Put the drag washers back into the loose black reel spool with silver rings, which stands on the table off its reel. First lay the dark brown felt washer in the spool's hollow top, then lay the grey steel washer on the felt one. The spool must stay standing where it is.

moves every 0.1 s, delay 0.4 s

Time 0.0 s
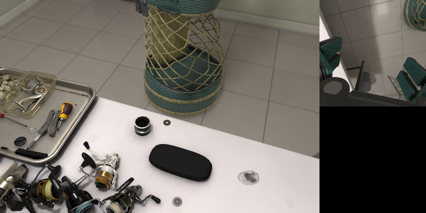C547 R502601456500600499576500565112e576497537

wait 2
R501500500500499500500
R501500499499498499500
R502501498499497499500e500500499
R503502498499496499500e502502498
R504503497498495499500e501502498
R504503496498494498500e500501498
R504503496498493498500e499501498
R506504495497492497500e499501498
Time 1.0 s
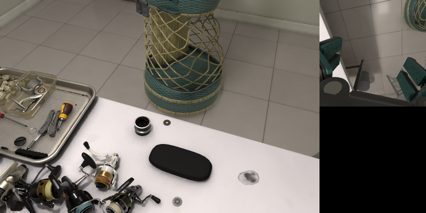C547 R503601455501600498573500568112e576496537

R507504494497491497500e500501497
R506504494496490498500e500500497
R506505493495489498500e499500497
R507506492495488497500e499501496
R508506492495487497500e499502496
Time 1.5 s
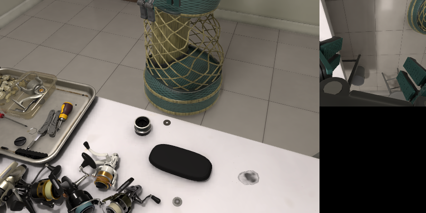C547 R505603453505600495565501576112e576497536

R508505491494487497500e499501496
R508505490493486498500e499501496
R508505490492485498500e499501496
R508506490492485498500e499501496
R508505489491485499500e499501495
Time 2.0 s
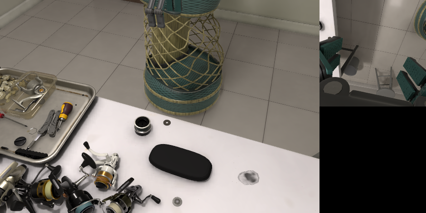C547 R509606448513598487544506589112e576498534

R508505488490484499500e499501495
R508505488490484500500e498502495
R507505488490484501500e499502495
R506504488489484501500e499502495
R506504488488484502500e498502495
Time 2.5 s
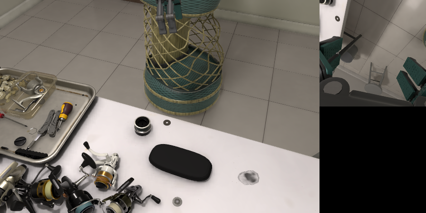C547 R514609442520595477517520597112e576499531

R505504488488484503500e498502495
R505504488488485503500e499502494
R504504487487485504500e499502494
R504503487487485505500e499502494
R503502488487485506500e499502495
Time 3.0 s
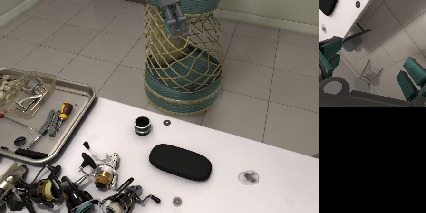C547 R517612435526590465486539591112e575500528

R502502488487486507500e498502495
R501503488487487508500e498502494
R500503489487487508500e499502494
R499502490487487509500e499503494
R498502490487488509500e499503495
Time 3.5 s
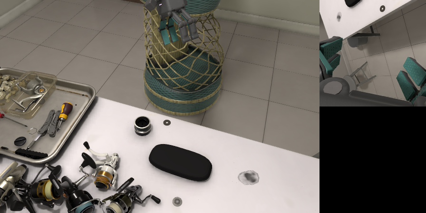C547 R519614428530583452457556571112e574501525

R498502490488489510500e499503494
R497502490488490511500e499502495
R497501491489491511500e499502495
R496501492489491511500e499503495
R496501492490491511500e499503495
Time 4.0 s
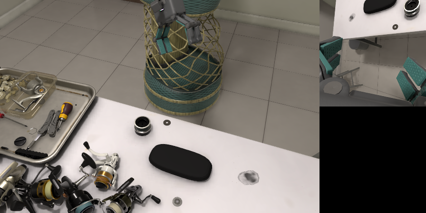C547 R519616421529575440433561543112e574503521

R495502493491492511500e499503495
R495502494491493511500e500502495
R495502494491494512500e500502495
R494501495492495512500e500502496
R494501496493495511500e499502496
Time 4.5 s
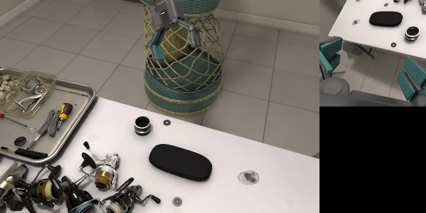C547 R516617416526568431415550518112e573504518

R494501496493495510500e499503496
R495501496494496510500e499503496
R495502497495496510500e499502497
R495501497495497509500e499502497
R495501497496497508500e499502497
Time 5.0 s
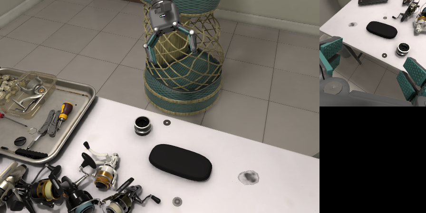C547 R513618413519561423405531501112e572505516

R495501498496497508500e500501497
R495500499497498507500e500501498
R496500499497499506500e500501499
R497500499498499506500e500501499
R498501500498499505500e500501498
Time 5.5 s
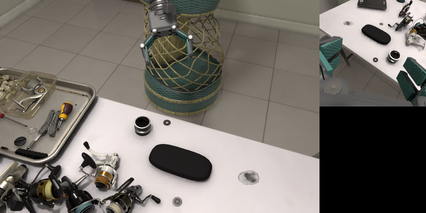C547 R510619411514557419401514492112e572506514

R498500500498499504500
R498500500499499503500e500501499
hold
hold
R500500500
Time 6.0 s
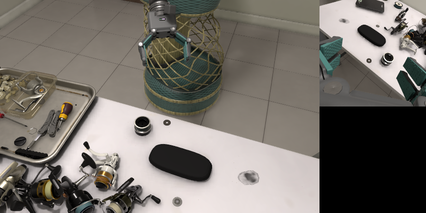C547 R508619411510555417401502489112e572507513

hold
hold
hold
R500502497500500500460
R501505492500500500460
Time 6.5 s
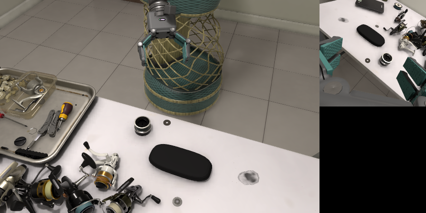C547 R508619410510555417401500488112e572507513

R501510485500500500460
R501514479500500500460
R501520474500500500463
R501525470
R501530472499500501500e498527470
R501533478e499529471
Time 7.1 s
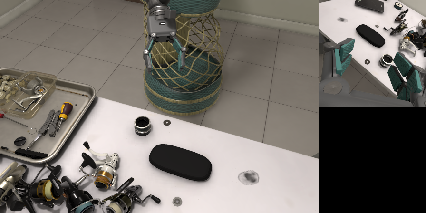C547 R508622407510555417401500488069e572510509

R500531487e502528476
R500527493
R500519497
R500511500
R500504501
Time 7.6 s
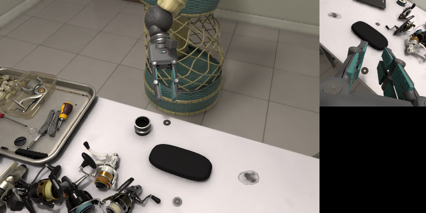C547 R508637392510554417401500488032e571523494

R500501501
hold
hold
hold
hold
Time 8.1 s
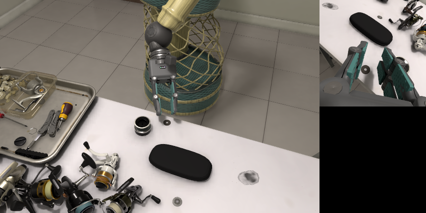C547 R508646390510554417401499488032e572531488

R501498501
hold
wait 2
R500503500
R501507499
R501510498
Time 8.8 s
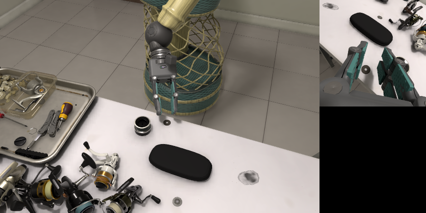C547 R509646390510554416401499488032e572531488

R501512498
R501513499
R501512499500500499500
R500508499
R500505500
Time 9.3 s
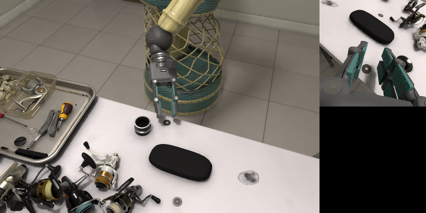C547 R509649389509554417401499488032e573534486

hold
hold
hold
R500500501501500500489
hold
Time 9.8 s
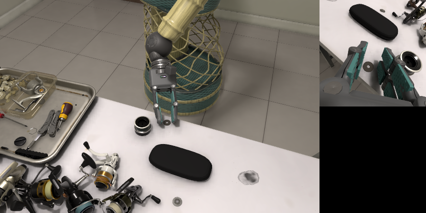C547 R509654389510554416401500488032e573538483

hold
R500500500500500500497
R500500500500500500490
R500500500500500500505
R500500500500500500509
hold
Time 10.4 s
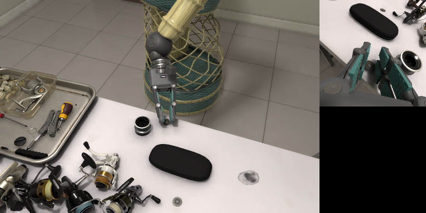C547 R509654389510555417401500488021e573538484

hold
R500496500
R500492500e498492504
R501484500e496487507
R499477500e496482510
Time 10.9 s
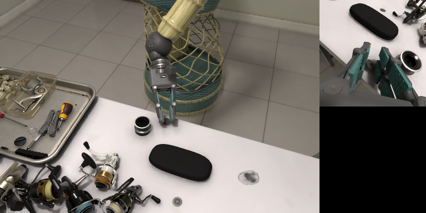C547 R509654389510555417401500488021e573538483

R492474497e489480508
R482475493e482482503
R472483490e475489495
R468493489e472497488
R471499489e476502486
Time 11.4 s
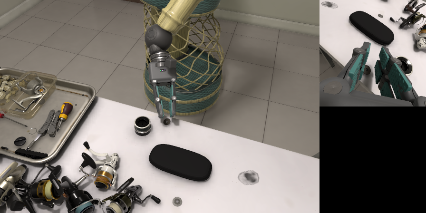C547 R508647389510555417401501488021e572532486

R477501491e481504488
R485503495e488505491
R492504498e494505494
R497502499e499503497
Re500501499
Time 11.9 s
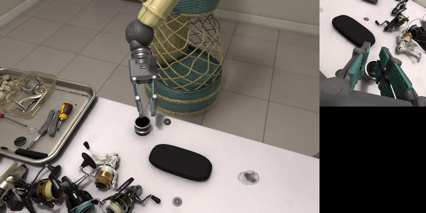C547 R494641383510555417401501488021e559528483

hold
hold
hold
hold
hold
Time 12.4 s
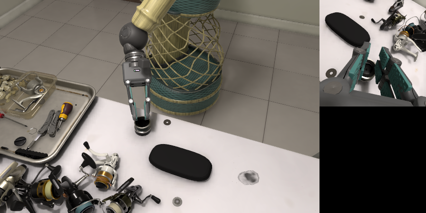C547 R490642382510555417401501488021e555529480

hold
hold
R504498502
R509496504500500500511
R517496507
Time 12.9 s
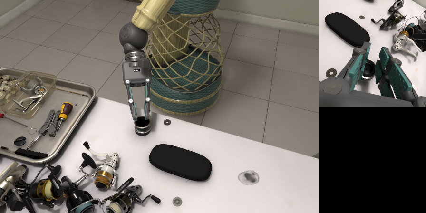C547 R490642382510555417401501488021e555529480

R524498509
R530503512499500501500e525500512
R533508513e528503512
R528514511
R518518507
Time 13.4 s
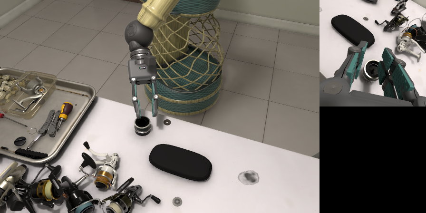C547 R496641384510555417401501488032e559528483

R508516503
R503511501
R502505501
hold
hold
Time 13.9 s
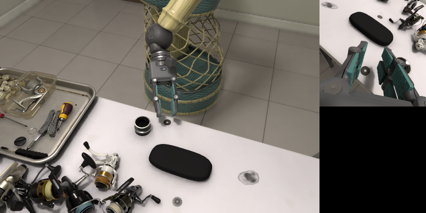C547 R509648389509554416401500489032e572532487

hold
R500502500
R500505500
R499507500
R499508500
R500506501
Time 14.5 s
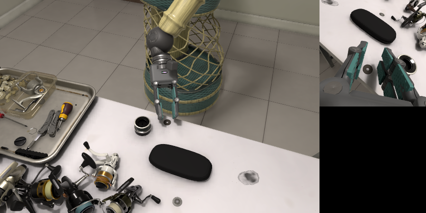C547 R510650389510554416401500488032e573535486

R500504501
hold
hold
R500500500501500500500
R500500500501500500488
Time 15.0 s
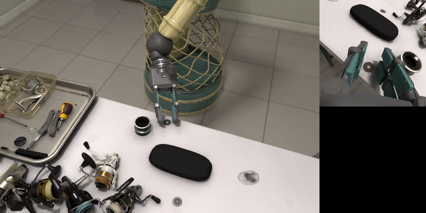C547 R509654389510554416401500488032e573538484

hold
hold
R500500500500500500497
R500500500500500500490
R500500500500500500505
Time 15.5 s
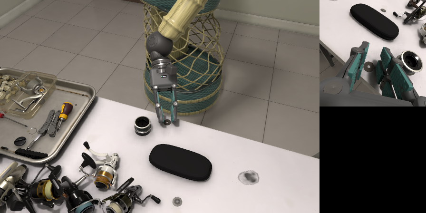C547 R509654389510555417401500488021e573538484

R500499500500500500507
hold
hold
hold
hold
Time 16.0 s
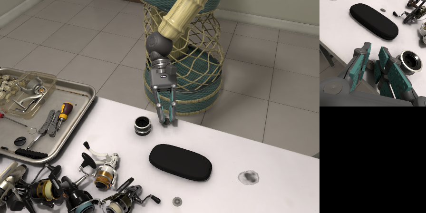C547 R509654389510555417401500488023e573538484

R500500501
hold
hold
hold
hold
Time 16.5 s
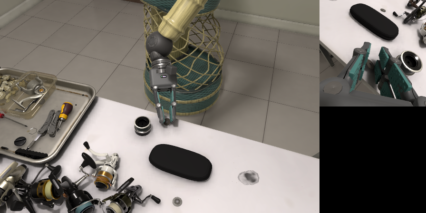C547 R509654389510555417401500488020e573537484

R501500500500500500512
hold
hold
hold
R500500500
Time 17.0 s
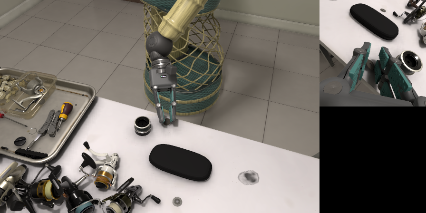C547 R509654389510555417401500488020e573538484

hold
hold
R500500500500500500489
hold
hold
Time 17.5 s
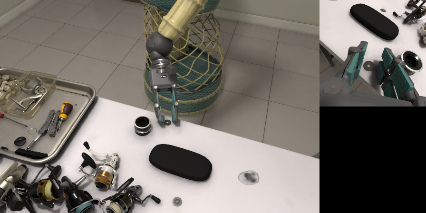C547 R509654389510555417401500488032e573538484

hold
hold
hold
hold
R500496501
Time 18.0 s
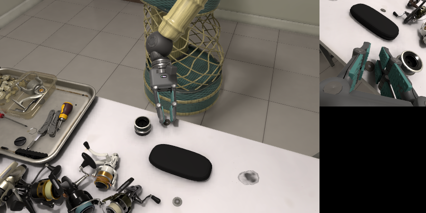C547 R509654389510555417401500488021e573538484

R500491501
R500483500e497487508
R499477499e494482510
R491474497e488480508
R482475493e481482503
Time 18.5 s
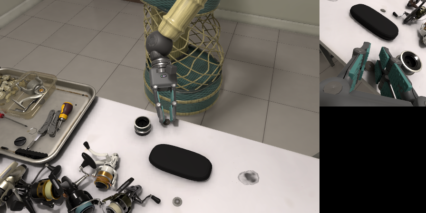C547 R509653389510555417401500488021e573537484

R473484489e475489494
R468493488e473497487
R470499489e476502486
R477502492e481504488
R485503495e488505491
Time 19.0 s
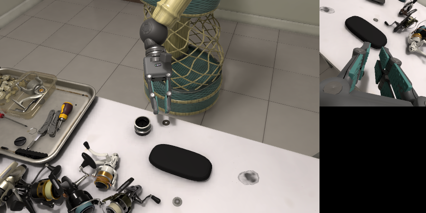C547 R503641387510555417401500488021e568528488

R492504498e494504494
R497502499e499503497
Re501501499
hold
hold
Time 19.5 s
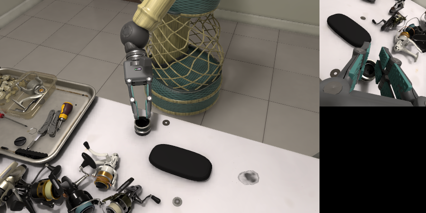C547 R491642382510555417401501488021e556528481

R504500502500500501511
R510500504
R518500507
R524501510e516497510
R530503512499500499500
R534505513
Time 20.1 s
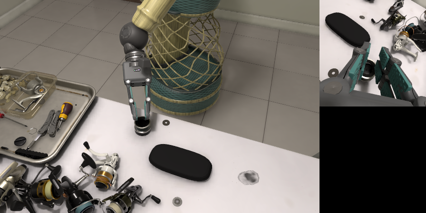C547 R491642382510555417401500488022e556529481

R527512511
R517518507
R507517503
R503511501
R501505501
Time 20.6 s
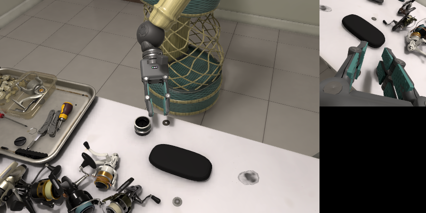C547 R505644387510554416401500488032e568529486

hold
hold
hold
R499503500
R498507499
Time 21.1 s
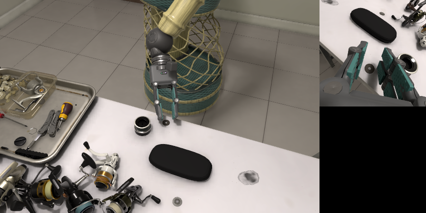C547 R509651389510554416401500488032e573535485

R498508498
R499506499501500500500
Re497499499
hold
hold
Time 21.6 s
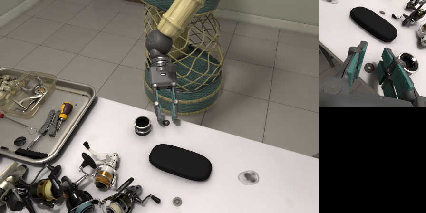C547 R509653389510554417401500488032e572537484

R500500501500500500490
hold
hold
hold
R500500500
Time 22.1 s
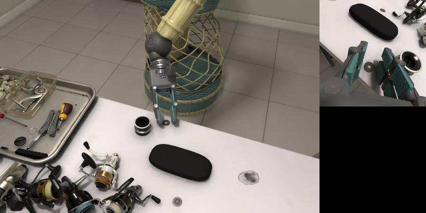C547 R509654388510555417401501488032e572537483

hold
hold
R500497500
R500495500
R500493500
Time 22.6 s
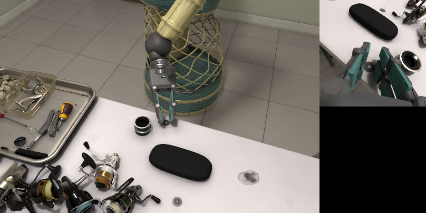C547 R509654389510555417401501488022e572537483

R501493501
hold
R500498500
hold
hold
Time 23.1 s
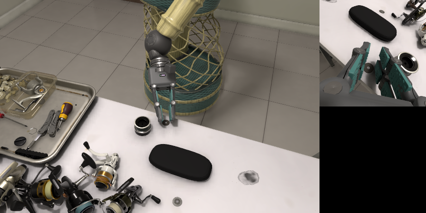C547 R508652389510555417401501488022e571536484

R501500501497500500510
R501501502493500499500
R500503503488501498500
R499503504485501498500
R498503504486500499500e505524489
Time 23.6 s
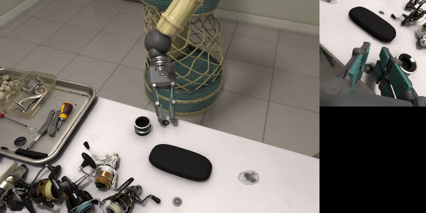C547 R508651389510554417401501488022e571535484

R498504503489500499500e501520490
R499505502493500500500e501514493
R501504501
R501502500
hold
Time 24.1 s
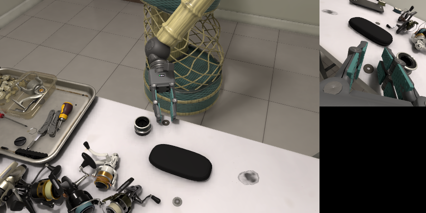C547 R508653390511536407401501489032e576545480

hold
hold
R500501500
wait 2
R500501500501500500490
hold
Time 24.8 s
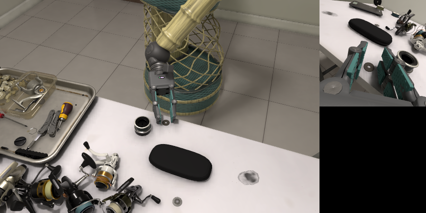C547 R508655390511530405401500489032e576549478

hold
R500501500500500500500
hold
hold
hold
hold
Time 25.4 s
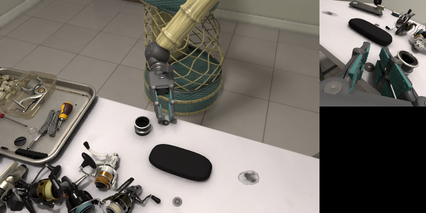C547 R508655390511531405401500489022e575549478

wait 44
R500500500
R500498500
R500495500
R500493501
R501494501
R501496500
R500498500
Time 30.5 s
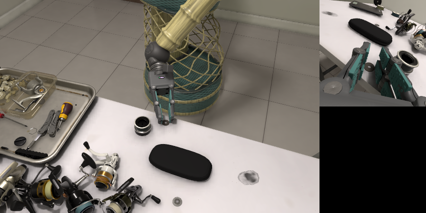C547 R508655390511531405401501489022e575549478

hold
hold
hold
R500501501500500500506
R500503501
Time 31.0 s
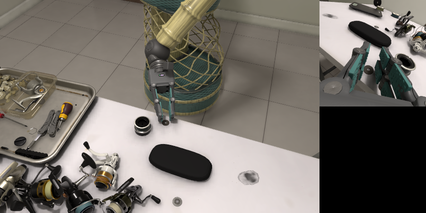C547 R508652390511531406401501489022e576547480

R500504501
R500505501
R500504500
R500503500
hold
hold
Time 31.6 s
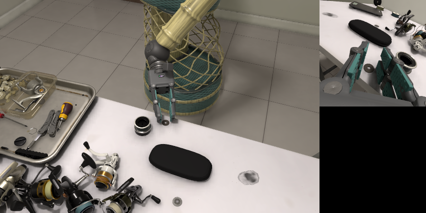C547 R508653391511531406401501489028e576548479

R500500501500500500490
R500500501500500500490
hold
hold
R500501500501500500503
hold
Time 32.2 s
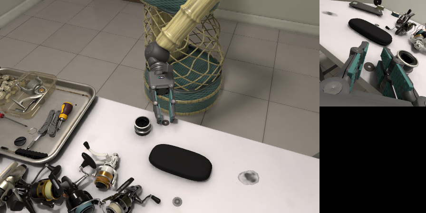C547 R508655391511530405401501489025e576550478

hold
hold
hold
hold
hold
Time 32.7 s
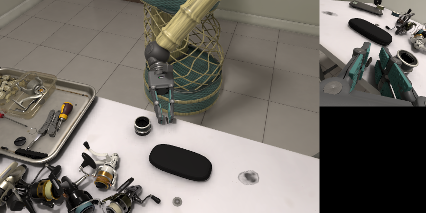C547 R508655391511531406401501489021e576549478

hold
hold
hold
hold
hold
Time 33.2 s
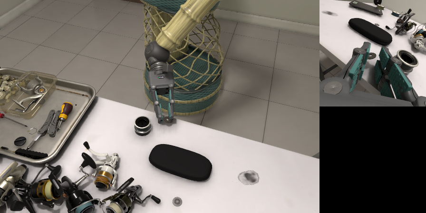C547 R508655391511531406401501489021e576549479

hold
hold
hold
hold
hold
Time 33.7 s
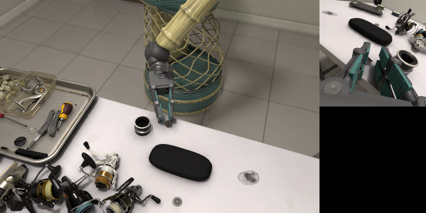C547 R508655391511531406401501489021e576549479

R500500502
R500499504
R500499505
R500499505
R500498504
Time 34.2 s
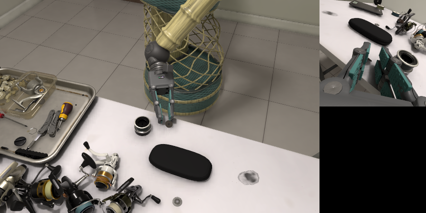C547 R508655391511531406401501489021e576549479

R500498503499500500508
R500495502498501500500e499496501
R500493501497502500500
R502493498494506500500
R505496496491509500500
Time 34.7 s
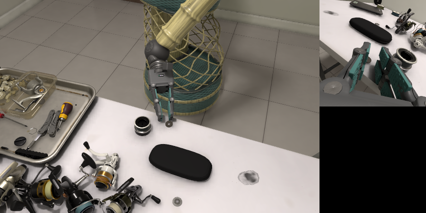C547 R508655393511531406401501489021e576549479

R506498495489510500500
R506500494489510500500
R505502495491508500500
R505503496494505500500
R502502498497503500500
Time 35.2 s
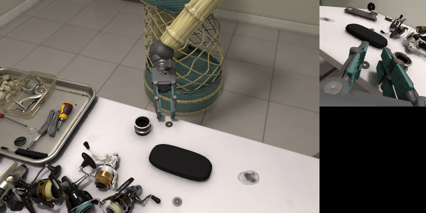C547 R509652392503522403400500497029e580550481

hold
hold
hold
hold
hold
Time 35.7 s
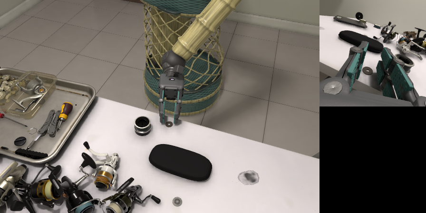C547 R511653390491509401400501509029e587558482

hold
hold
R501501501
R501503502
R501505503
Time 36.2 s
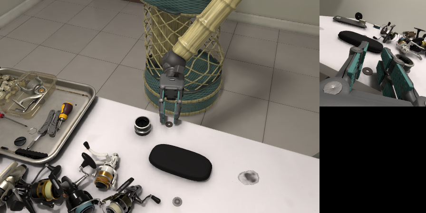C547 R511653390491509401400501509029e587558482

R501505502
R500504501
R500503500e498501498
Re497500498
hold
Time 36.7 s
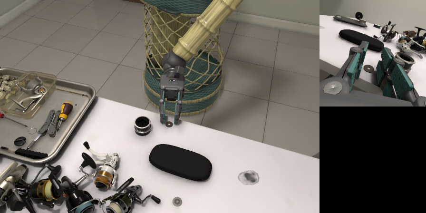C547 R511654390491509401400501509029e587559482

hold
R500500501
hold
hold
R500501501
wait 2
R500501501501500501490
R500501501501500501490
R499501501500500500494
R497501500500500500500
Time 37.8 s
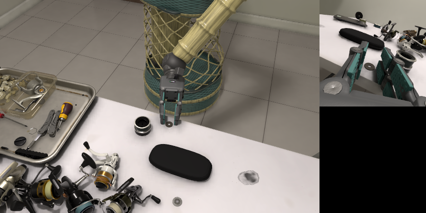C547 R511655391491508401400501509029e587560481

hold
hold
hold
hold
hold
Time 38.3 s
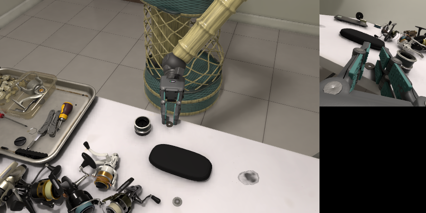C547 R511655391491508401400501509022e587560481

hold
hold
hold
R500499500
R500498500
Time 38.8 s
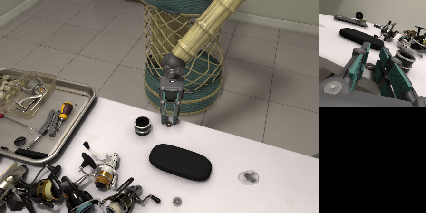C547 R511655391491508401400500509022e587560481

R500495500
R500493500
R501494500
R501496500
R500497501
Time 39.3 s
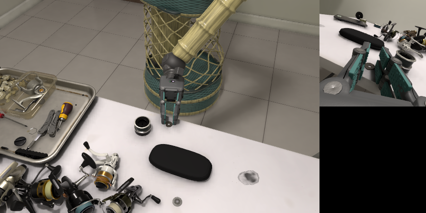C547 R511655391491508401400500509022e587560481

hold
hold
hold
hold
hold
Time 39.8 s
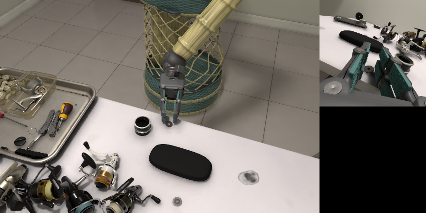C547 R511653391491508401400500509022e587558482

R501499499
hold
hold
hold
R500500501
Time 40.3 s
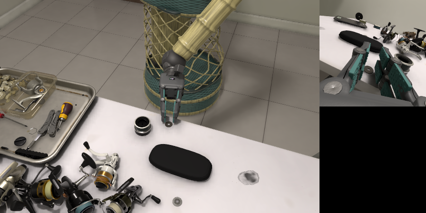C547 R511653391491508401400500509022e587558482

R500500501500500500507
R500501500499502500500
R500503500498505500500
R500506501498505500500
R500507501498504500500e502507499
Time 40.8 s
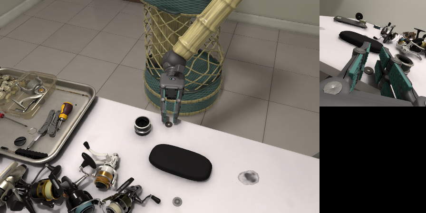C547 R511653391491508401400500509022e588558482

R500505500
R500503500
hold
hold
R500502500500500500490
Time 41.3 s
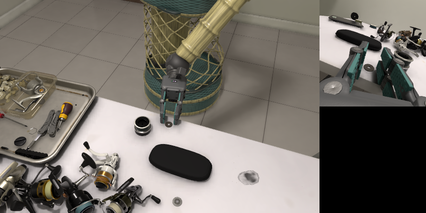C547 R511655391484506401401501516029e589561482

R500502500500500500490
R500502500501500500490
hold
hold
R499502500
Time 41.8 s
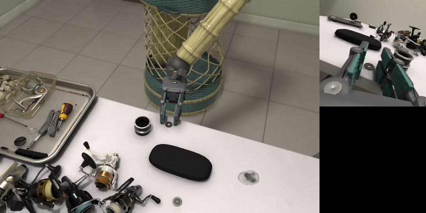C547 R511656391484505401401501516029e589562482

hold
hold
R497502500500500501503
hold
R500502500501500500500
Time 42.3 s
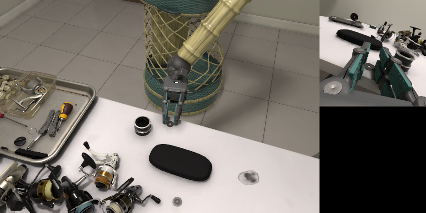C547 R512656391484505401401501516022e590562482

R500502500
hold
hold
R500501500
hold
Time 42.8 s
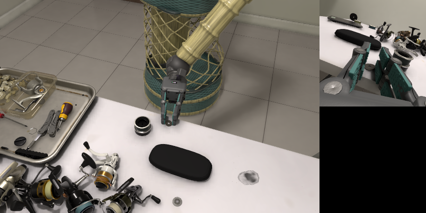C547 R511656391484504401401501516021e589562482

R500500500
hold
R500499500
hold
hold
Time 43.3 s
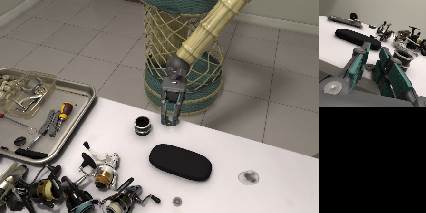C547 R511656391484505401401501516021e589562482

hold
R501498501
hold
R500498500
hold
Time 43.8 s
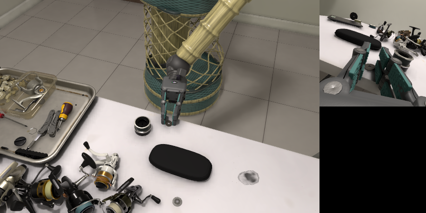C547 R511656391484505401401500516021e589562482

hold
hold
hold
hold
hold
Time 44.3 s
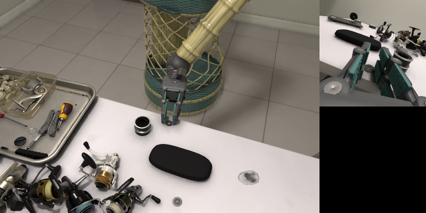C547 R511655391484505401401500516021e590561483

hold
hold
hold
hold
hold
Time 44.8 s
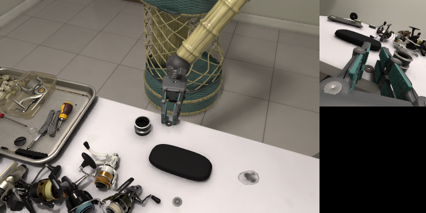C547 R511655391484505401401500516021e590561483

hold
R500499500500500500508
hold
hold
hold
R501500502
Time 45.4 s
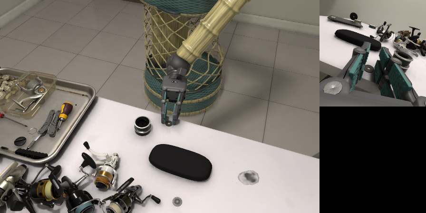C547 R511655391484505401401500516021e590561483

R501501504
R501501504
R500502502
R500503501
hold
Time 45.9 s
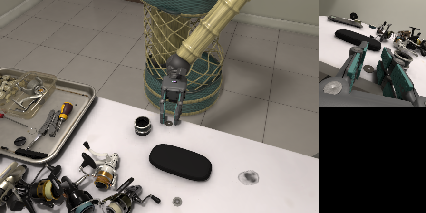C547 R511655391484505401401500516030e590561483

hold
R500501500500500500492
hold
hold
hold
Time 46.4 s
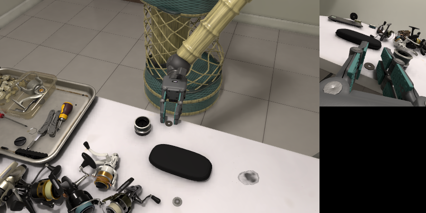C547 R511656392484505401401501516030e590562483

hold
hold
hold
hold
hold
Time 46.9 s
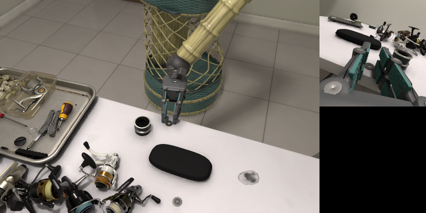C547 R511656392484504401401501516022e590562483

R500501500501500500508
R500500500
R501499499500503500500
R501499499500506501500
R501498498499509501500e507498507
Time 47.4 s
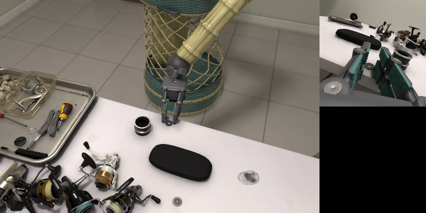C547 R511656392484505401401501516022e590562483

R500498498499512500500
R501499498499513500500
R502500499499512501500
R501500499499510501500
R500500500499508500500
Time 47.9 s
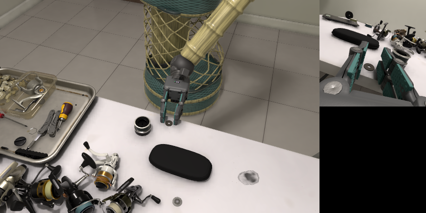C547 R512655391476504403403500524030e592561485

R500501500
R501502500
hold
hold
R500501500501500500492
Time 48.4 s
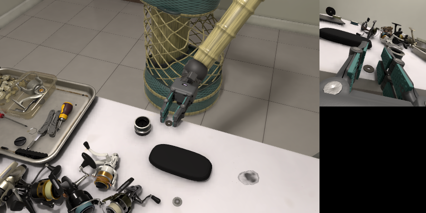C547 R512655391458503409409500542030e598563489

hold
R500501500500500500500
hold
hold
hold
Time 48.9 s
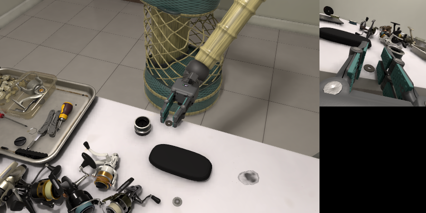C547 R512656390456503410410501544025e599564489

R499501500
hold
hold
R499500500
R500499500
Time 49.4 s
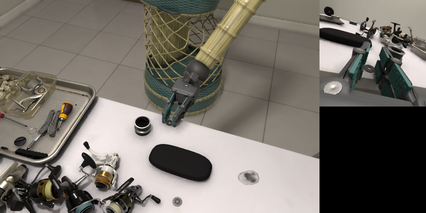C547 R512656390456502410410501544022e599564489

hold
R501498501
R501497501
R500496500
R500496500
R500497500
hold
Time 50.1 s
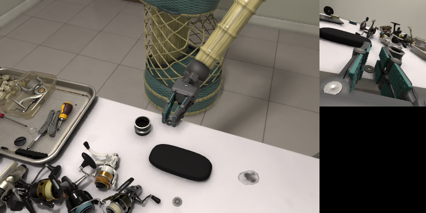C547 R512656391456503410410501544022e599563490

Re498497499
R500499500
hold
hold
hold
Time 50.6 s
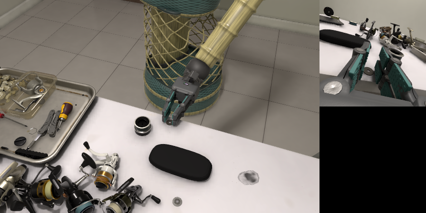C547 R512654390456503410410501544022e599562490

hold
hold
hold
hold
hold
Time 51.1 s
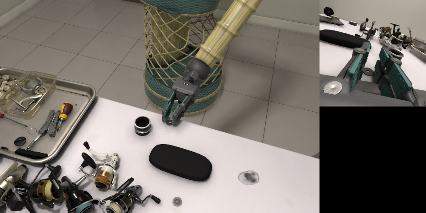C547 R512654390456503410410501544022e598562490

hold
hold
R500499501500500500507
hold
hold
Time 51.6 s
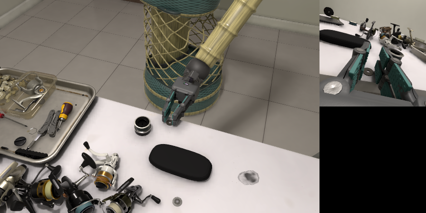C547 R512654390456503410410501544022e598562490

R501500500
hold
R501502502
R502504504
R502504503
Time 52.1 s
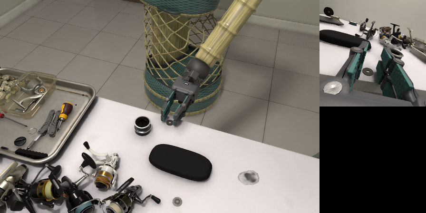C547 R512654391456503410410501544029e598561490

R501503501
hold
hold
R500500501500500500497
hold
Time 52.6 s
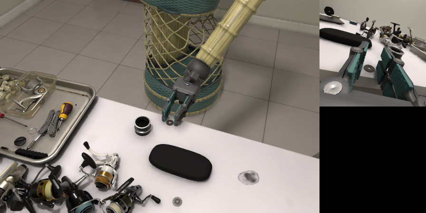C547 R513655391456503410410501544029e599563490

R500500500500500500497
hold
R501500500
hold
R501500500500500500497
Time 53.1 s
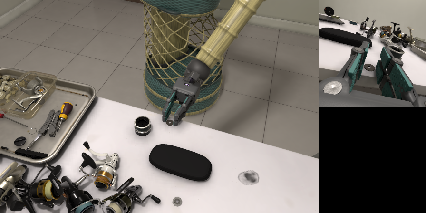C547 R513656392456502410410501544026e599563490

R501500500
R501500499501500500496
hold
hold
hold
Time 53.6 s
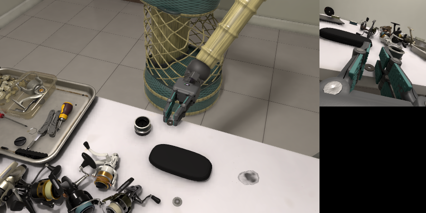C547 R513656392456502410410501544022e599563490

hold
R500500500500501500496
R501500500
R500500501500500501500
hold
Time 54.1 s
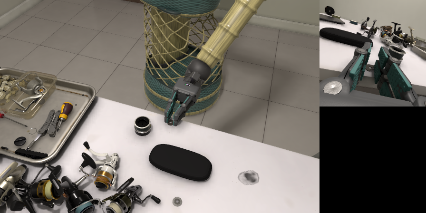C547 R514656391456503410410501544018e599563490

R500500500500500500500
hold
hold
R500498500
R500496500
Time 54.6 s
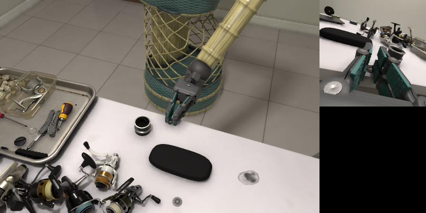C547 R514656391456502410410500544014e600563491

R500493500
R501491501
R501492501
R500494500
hold
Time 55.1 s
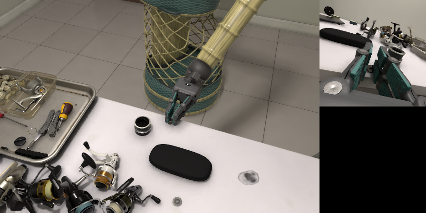C547 R514655391456503410410500544014e600563491

hold
hold
R500497500
R500493500e498493501
R499488500e497488502
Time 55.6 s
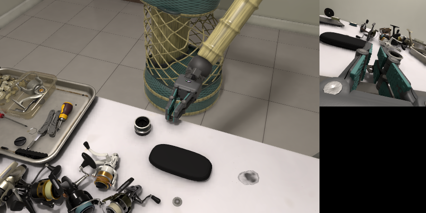C547 R514652391456503410410500544015e600560492

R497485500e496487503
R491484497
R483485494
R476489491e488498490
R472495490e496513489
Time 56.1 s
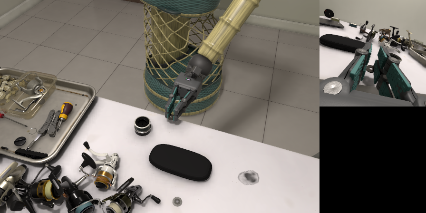C547 R514649391456503410410500544016e599557493

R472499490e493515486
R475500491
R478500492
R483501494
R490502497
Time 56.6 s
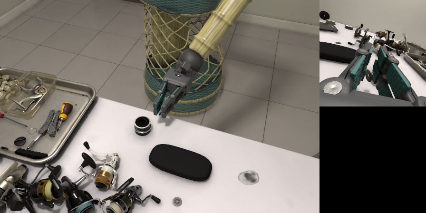C547 R505643388456503410410500544014e595556490

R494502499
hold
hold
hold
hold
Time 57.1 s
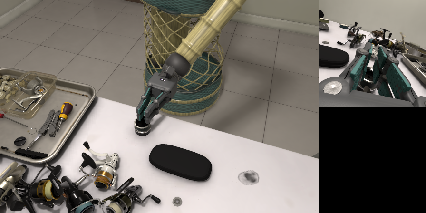C547 R493644383456503410410500544014e589559483

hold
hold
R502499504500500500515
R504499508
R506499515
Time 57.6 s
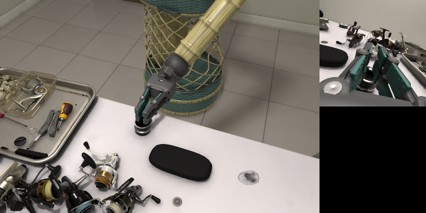C547 R492644383456503410410500544014e589559483

R507500520e508494509
R508504521
R507510518
R504517509501500500500
R500521502
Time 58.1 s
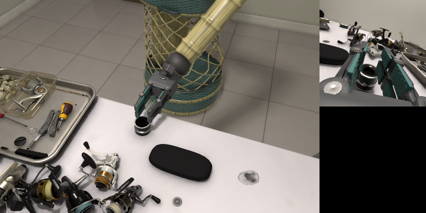C547 R493644385456503410410500544029e591559485

R499518500
R500511500e498507495
R500504500
R500501500
hold
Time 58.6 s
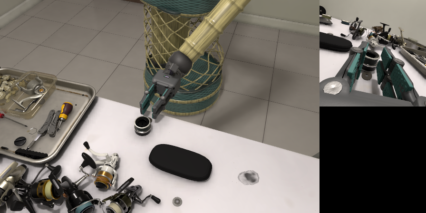C547 R496651394456504410410500544029e594563486

hold
R500501501
R500503501
R500504500
R500503500
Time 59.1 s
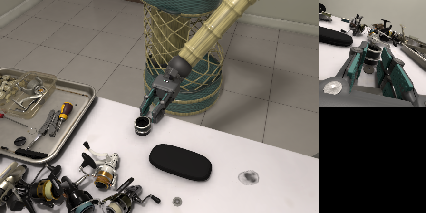C547 R496654394456504410410500544029e594565484

hold
R501500500500500499500
hold
hold
R500500501500500500495
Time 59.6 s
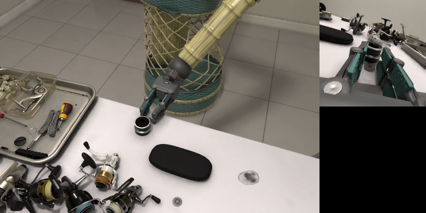C547 R496656394456504410410500544029e594567484

hold
hold
hold
R500500500500500500497
hold
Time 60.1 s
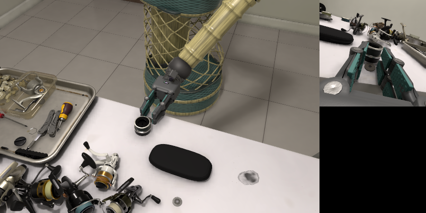C547 R496656394456504410410501544029e593566484

hold
hold
hold
hold
hold
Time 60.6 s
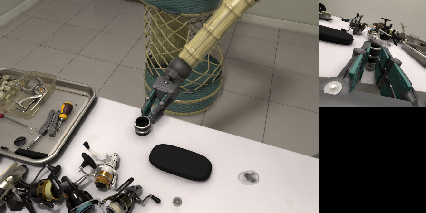C547 R496656394456504410410501544021e594566484

hold
hold
hold
hold
hold
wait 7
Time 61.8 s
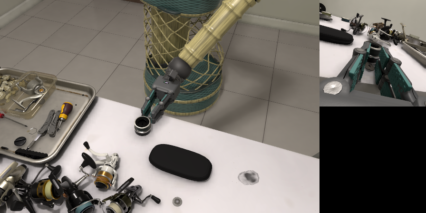C547 R496656394456504410410501544021e594566484

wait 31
R501500500500500500497
hold
hold
hold
hold
hold
R500500500500500500494
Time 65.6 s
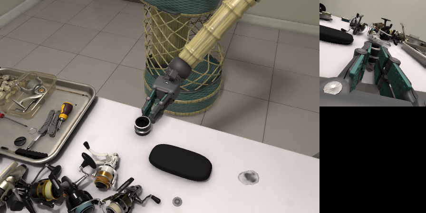C547 R496656394456503410410501544018e594566484

hold
hold
hold
hold
R500500500
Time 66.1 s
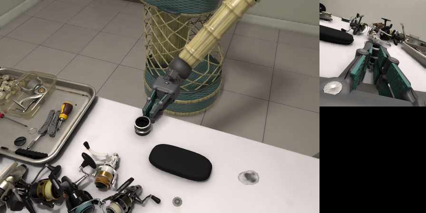C547 R496656394456503410410501544014e594567484

hold
R500500500500500500503
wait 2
R500500500500500500497
hold
R500500500500500500493
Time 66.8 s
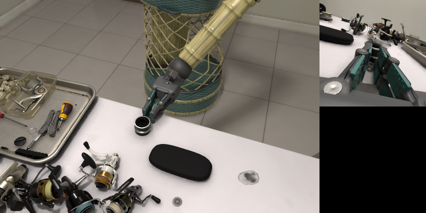C547 R496656394456503410410501544015e594567484

R500500500500500500505
R500500500501500500506
hold
hold
hold
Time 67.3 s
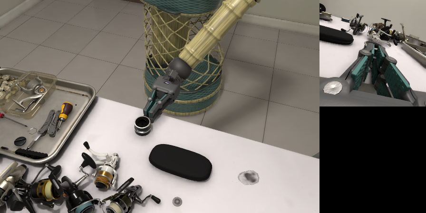C547 R496656394456503410410501544008e594567484

R500500500500500500493
R500500500500500500493
hold
hold
hold
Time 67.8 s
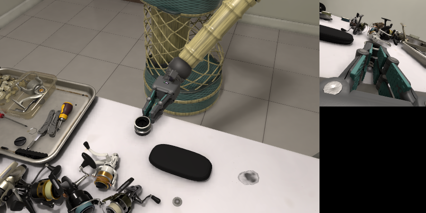C547 R496656393456504410410501544011e594566484

hold
R501498501
R501496502
R501494502
R501492502
R501491501
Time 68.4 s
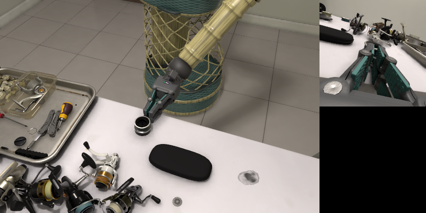C547 R496656393456504410410501544008e594566484

R500490501
R500491501
R500491501e498491502
R500490500e497490502
R500490500
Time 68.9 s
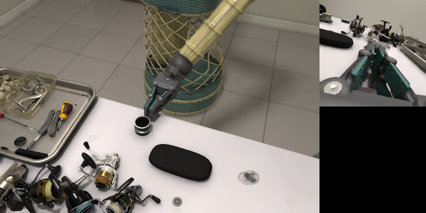C547 R497653394456504410410501544008e594564485

R500491500
R501491500
R501493500
R500495500
hold
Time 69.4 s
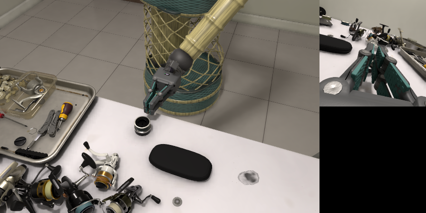C547 R497647394456504410410501544008e594559487

hold
hold
R500499499
R499499498
R498500496
R497500494
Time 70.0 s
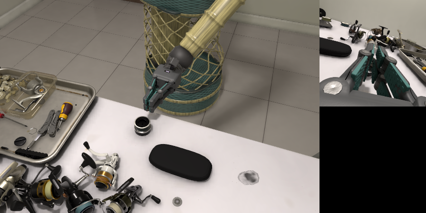C547 R497645394456504410410501544008e594557488

R497500493
R497500492
R496500492
R496500493e493498495
R497500493
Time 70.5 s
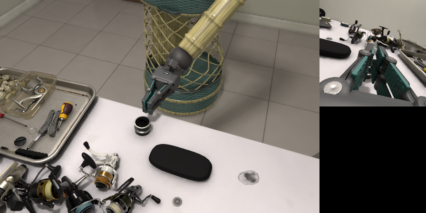C547 R496644392456504410410501544008e593557487

R497499493
R497500493
R497501494
R498502496
R499502498
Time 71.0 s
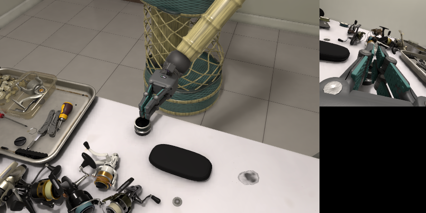C547 R494645387456504410410501544008e590558485

hold
hold
hold
R500500501
R499501501500499500507
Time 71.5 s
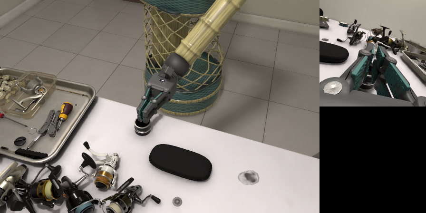C547 R492646385456504410410501544008e589559483

hold
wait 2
R501499500499500500506
hold
R500500500500500501508
hold
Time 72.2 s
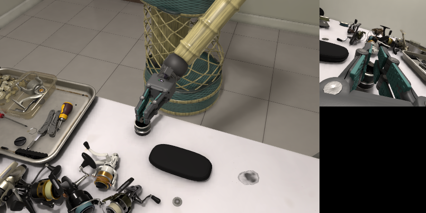C547 R492646385456504410410501544015e588559482

hold
hold
hold
hold
hold
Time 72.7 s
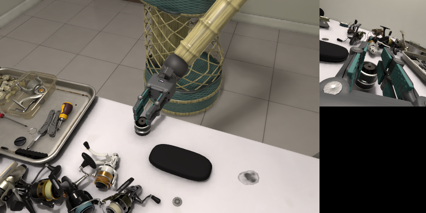C547 R492646385456503410410500544029e589560482

hold
R500494500
R501488498500500499500
R505484489502499498500e493480504
R508484478505496498491e486474502
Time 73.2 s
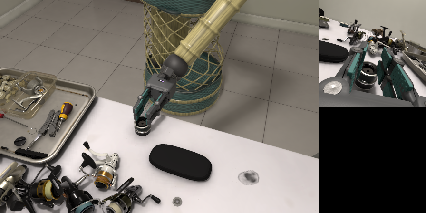C547 R492646385456503410410500544029e589560482

R511489466509493496500e475468498
R515495457513490494500e462463494
R516497453516488494500e450460491
R516498453518487494500e437458490
R517499453518486495500e427461489
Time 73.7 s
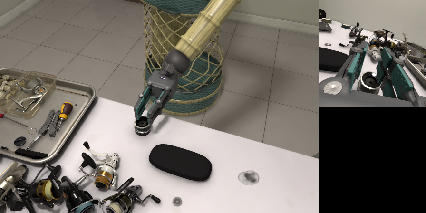C547 R494640380459507409409501541025e586553484

R517499454518486496500e419468488
R518499453517487497500e421480486
R518500454515488498500e428494484
R518505455512491499500e440510481
R516510458508494499500e452521479
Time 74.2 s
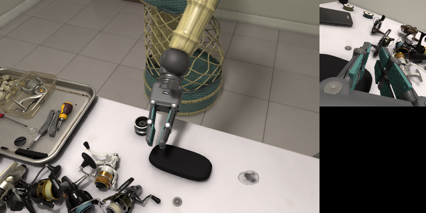C547 R503639354481537409402501521020e558533479

R512518469e472526481
R508522482
R505520492500499500500
R503513498
R501506502
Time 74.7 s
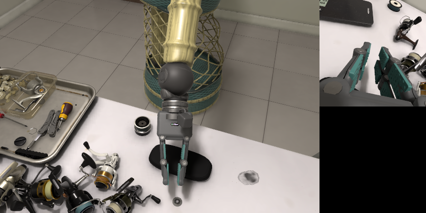C547 R513641329497559419400500504020e526534469

hold
hold
hold
hold
hold
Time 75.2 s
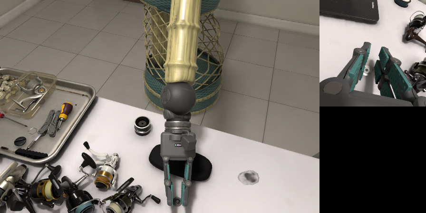C547 R514650323498560420400501502020e524543464

R501502501
R502505502499500500500
R502507502
R502507502
R500504501
R500503501
hold
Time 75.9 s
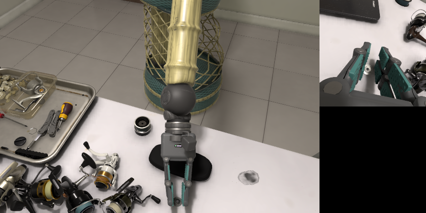C547 R515651324499559420400501502020e525544464

hold
hold
hold
R500500500500500500490
hold
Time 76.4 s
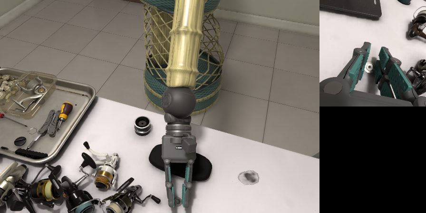C547 R515654324499559419400501502020e527545464

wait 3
R500500501
hold
R500497501
R500494500
R500490500
R500487501
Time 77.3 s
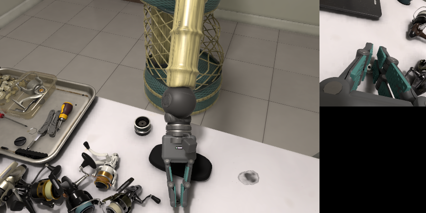C547 R515654324499559419400501502012e528545464

R500488501
R500492500
R500497500
hold
R501498501
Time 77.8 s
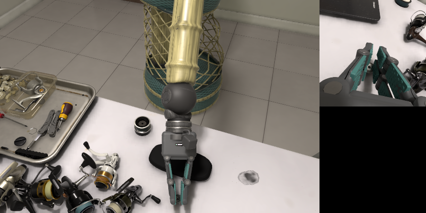C547 R515650324499559419400501502012e526543465

R501498501
hold
hold
R500496501
R500491502
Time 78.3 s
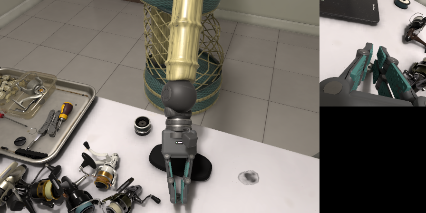C547 R515648324499559419400501502012e526542465

R498485506
R496483511
R492485520
R489488529
R486493535
R485497537501500500500e499477516
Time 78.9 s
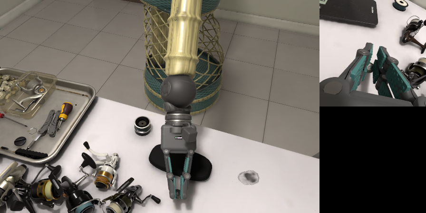C547 R514644326499559419400501502012e525539467

R485499538e498479515
R484500539e501480515
R484500539e501482514
R484499538e500483514
R484500538e499484514
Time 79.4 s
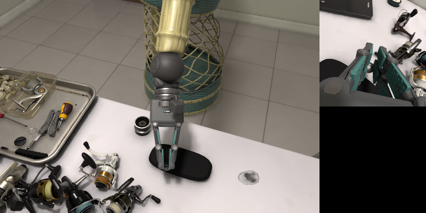C547 R508640341499559419400501502012e526526475

R485500538e498485514
R485499537e497486513
R486499534e497488511
R489501528e497491508
R491503521
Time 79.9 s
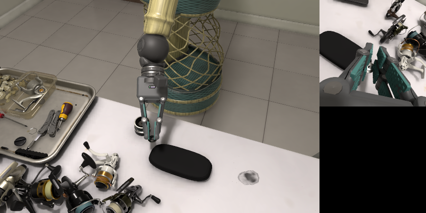C547 R498640364499559419400501502012e526516483

R494505513
R497504507
R499503503
R500500501
hold
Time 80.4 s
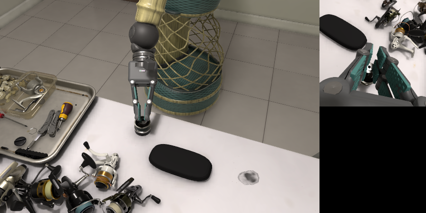C547 R491641380499559419400501502012e525510488

hold
R501502500
R501504500
R500505500
R500504501
hold
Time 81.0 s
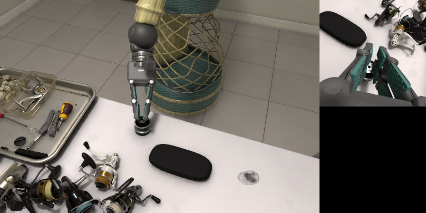C547 R491642381499559420400501502012e525511488

hold
hold
R500499500500500500507
hold
hold
hold
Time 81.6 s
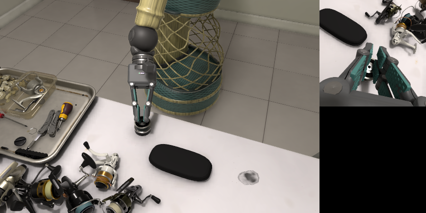C547 R491644381499559420400501502012e526512486

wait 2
R501495501
R501490501500500500531
R500482502e493487512
R500475504e491482518
R500469511e493477525
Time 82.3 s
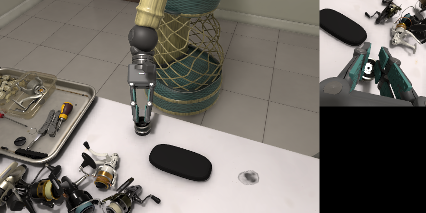C547 R491644381499559420400501502019e526512486

R501467518e502476528
R502472521e511480525
R502479519e510485521
R501487513e504489515
R499492509
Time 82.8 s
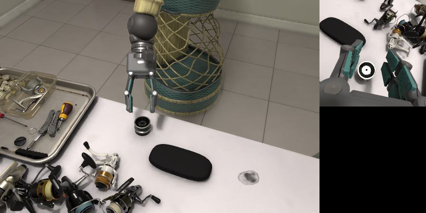C547 R491636382499559420400501502050e523504495

hold
hold
R501500500
hold
hold
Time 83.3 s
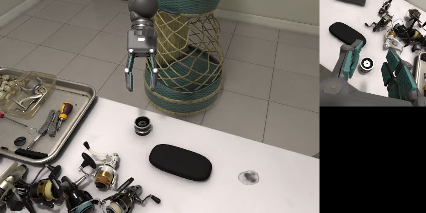C547 R491623392498559420400501502050e527496505

hold
hold
hold
hold
hold
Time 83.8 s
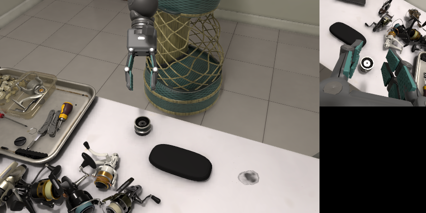C547 R491623392499559420400501502050e527496505

hold
hold
hold
hold
hold
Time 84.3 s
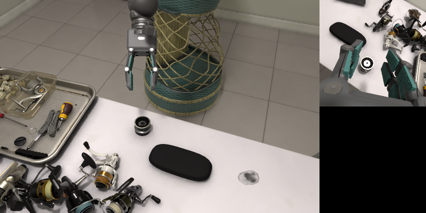C547 R491623392499559420400501502050e527496505

done
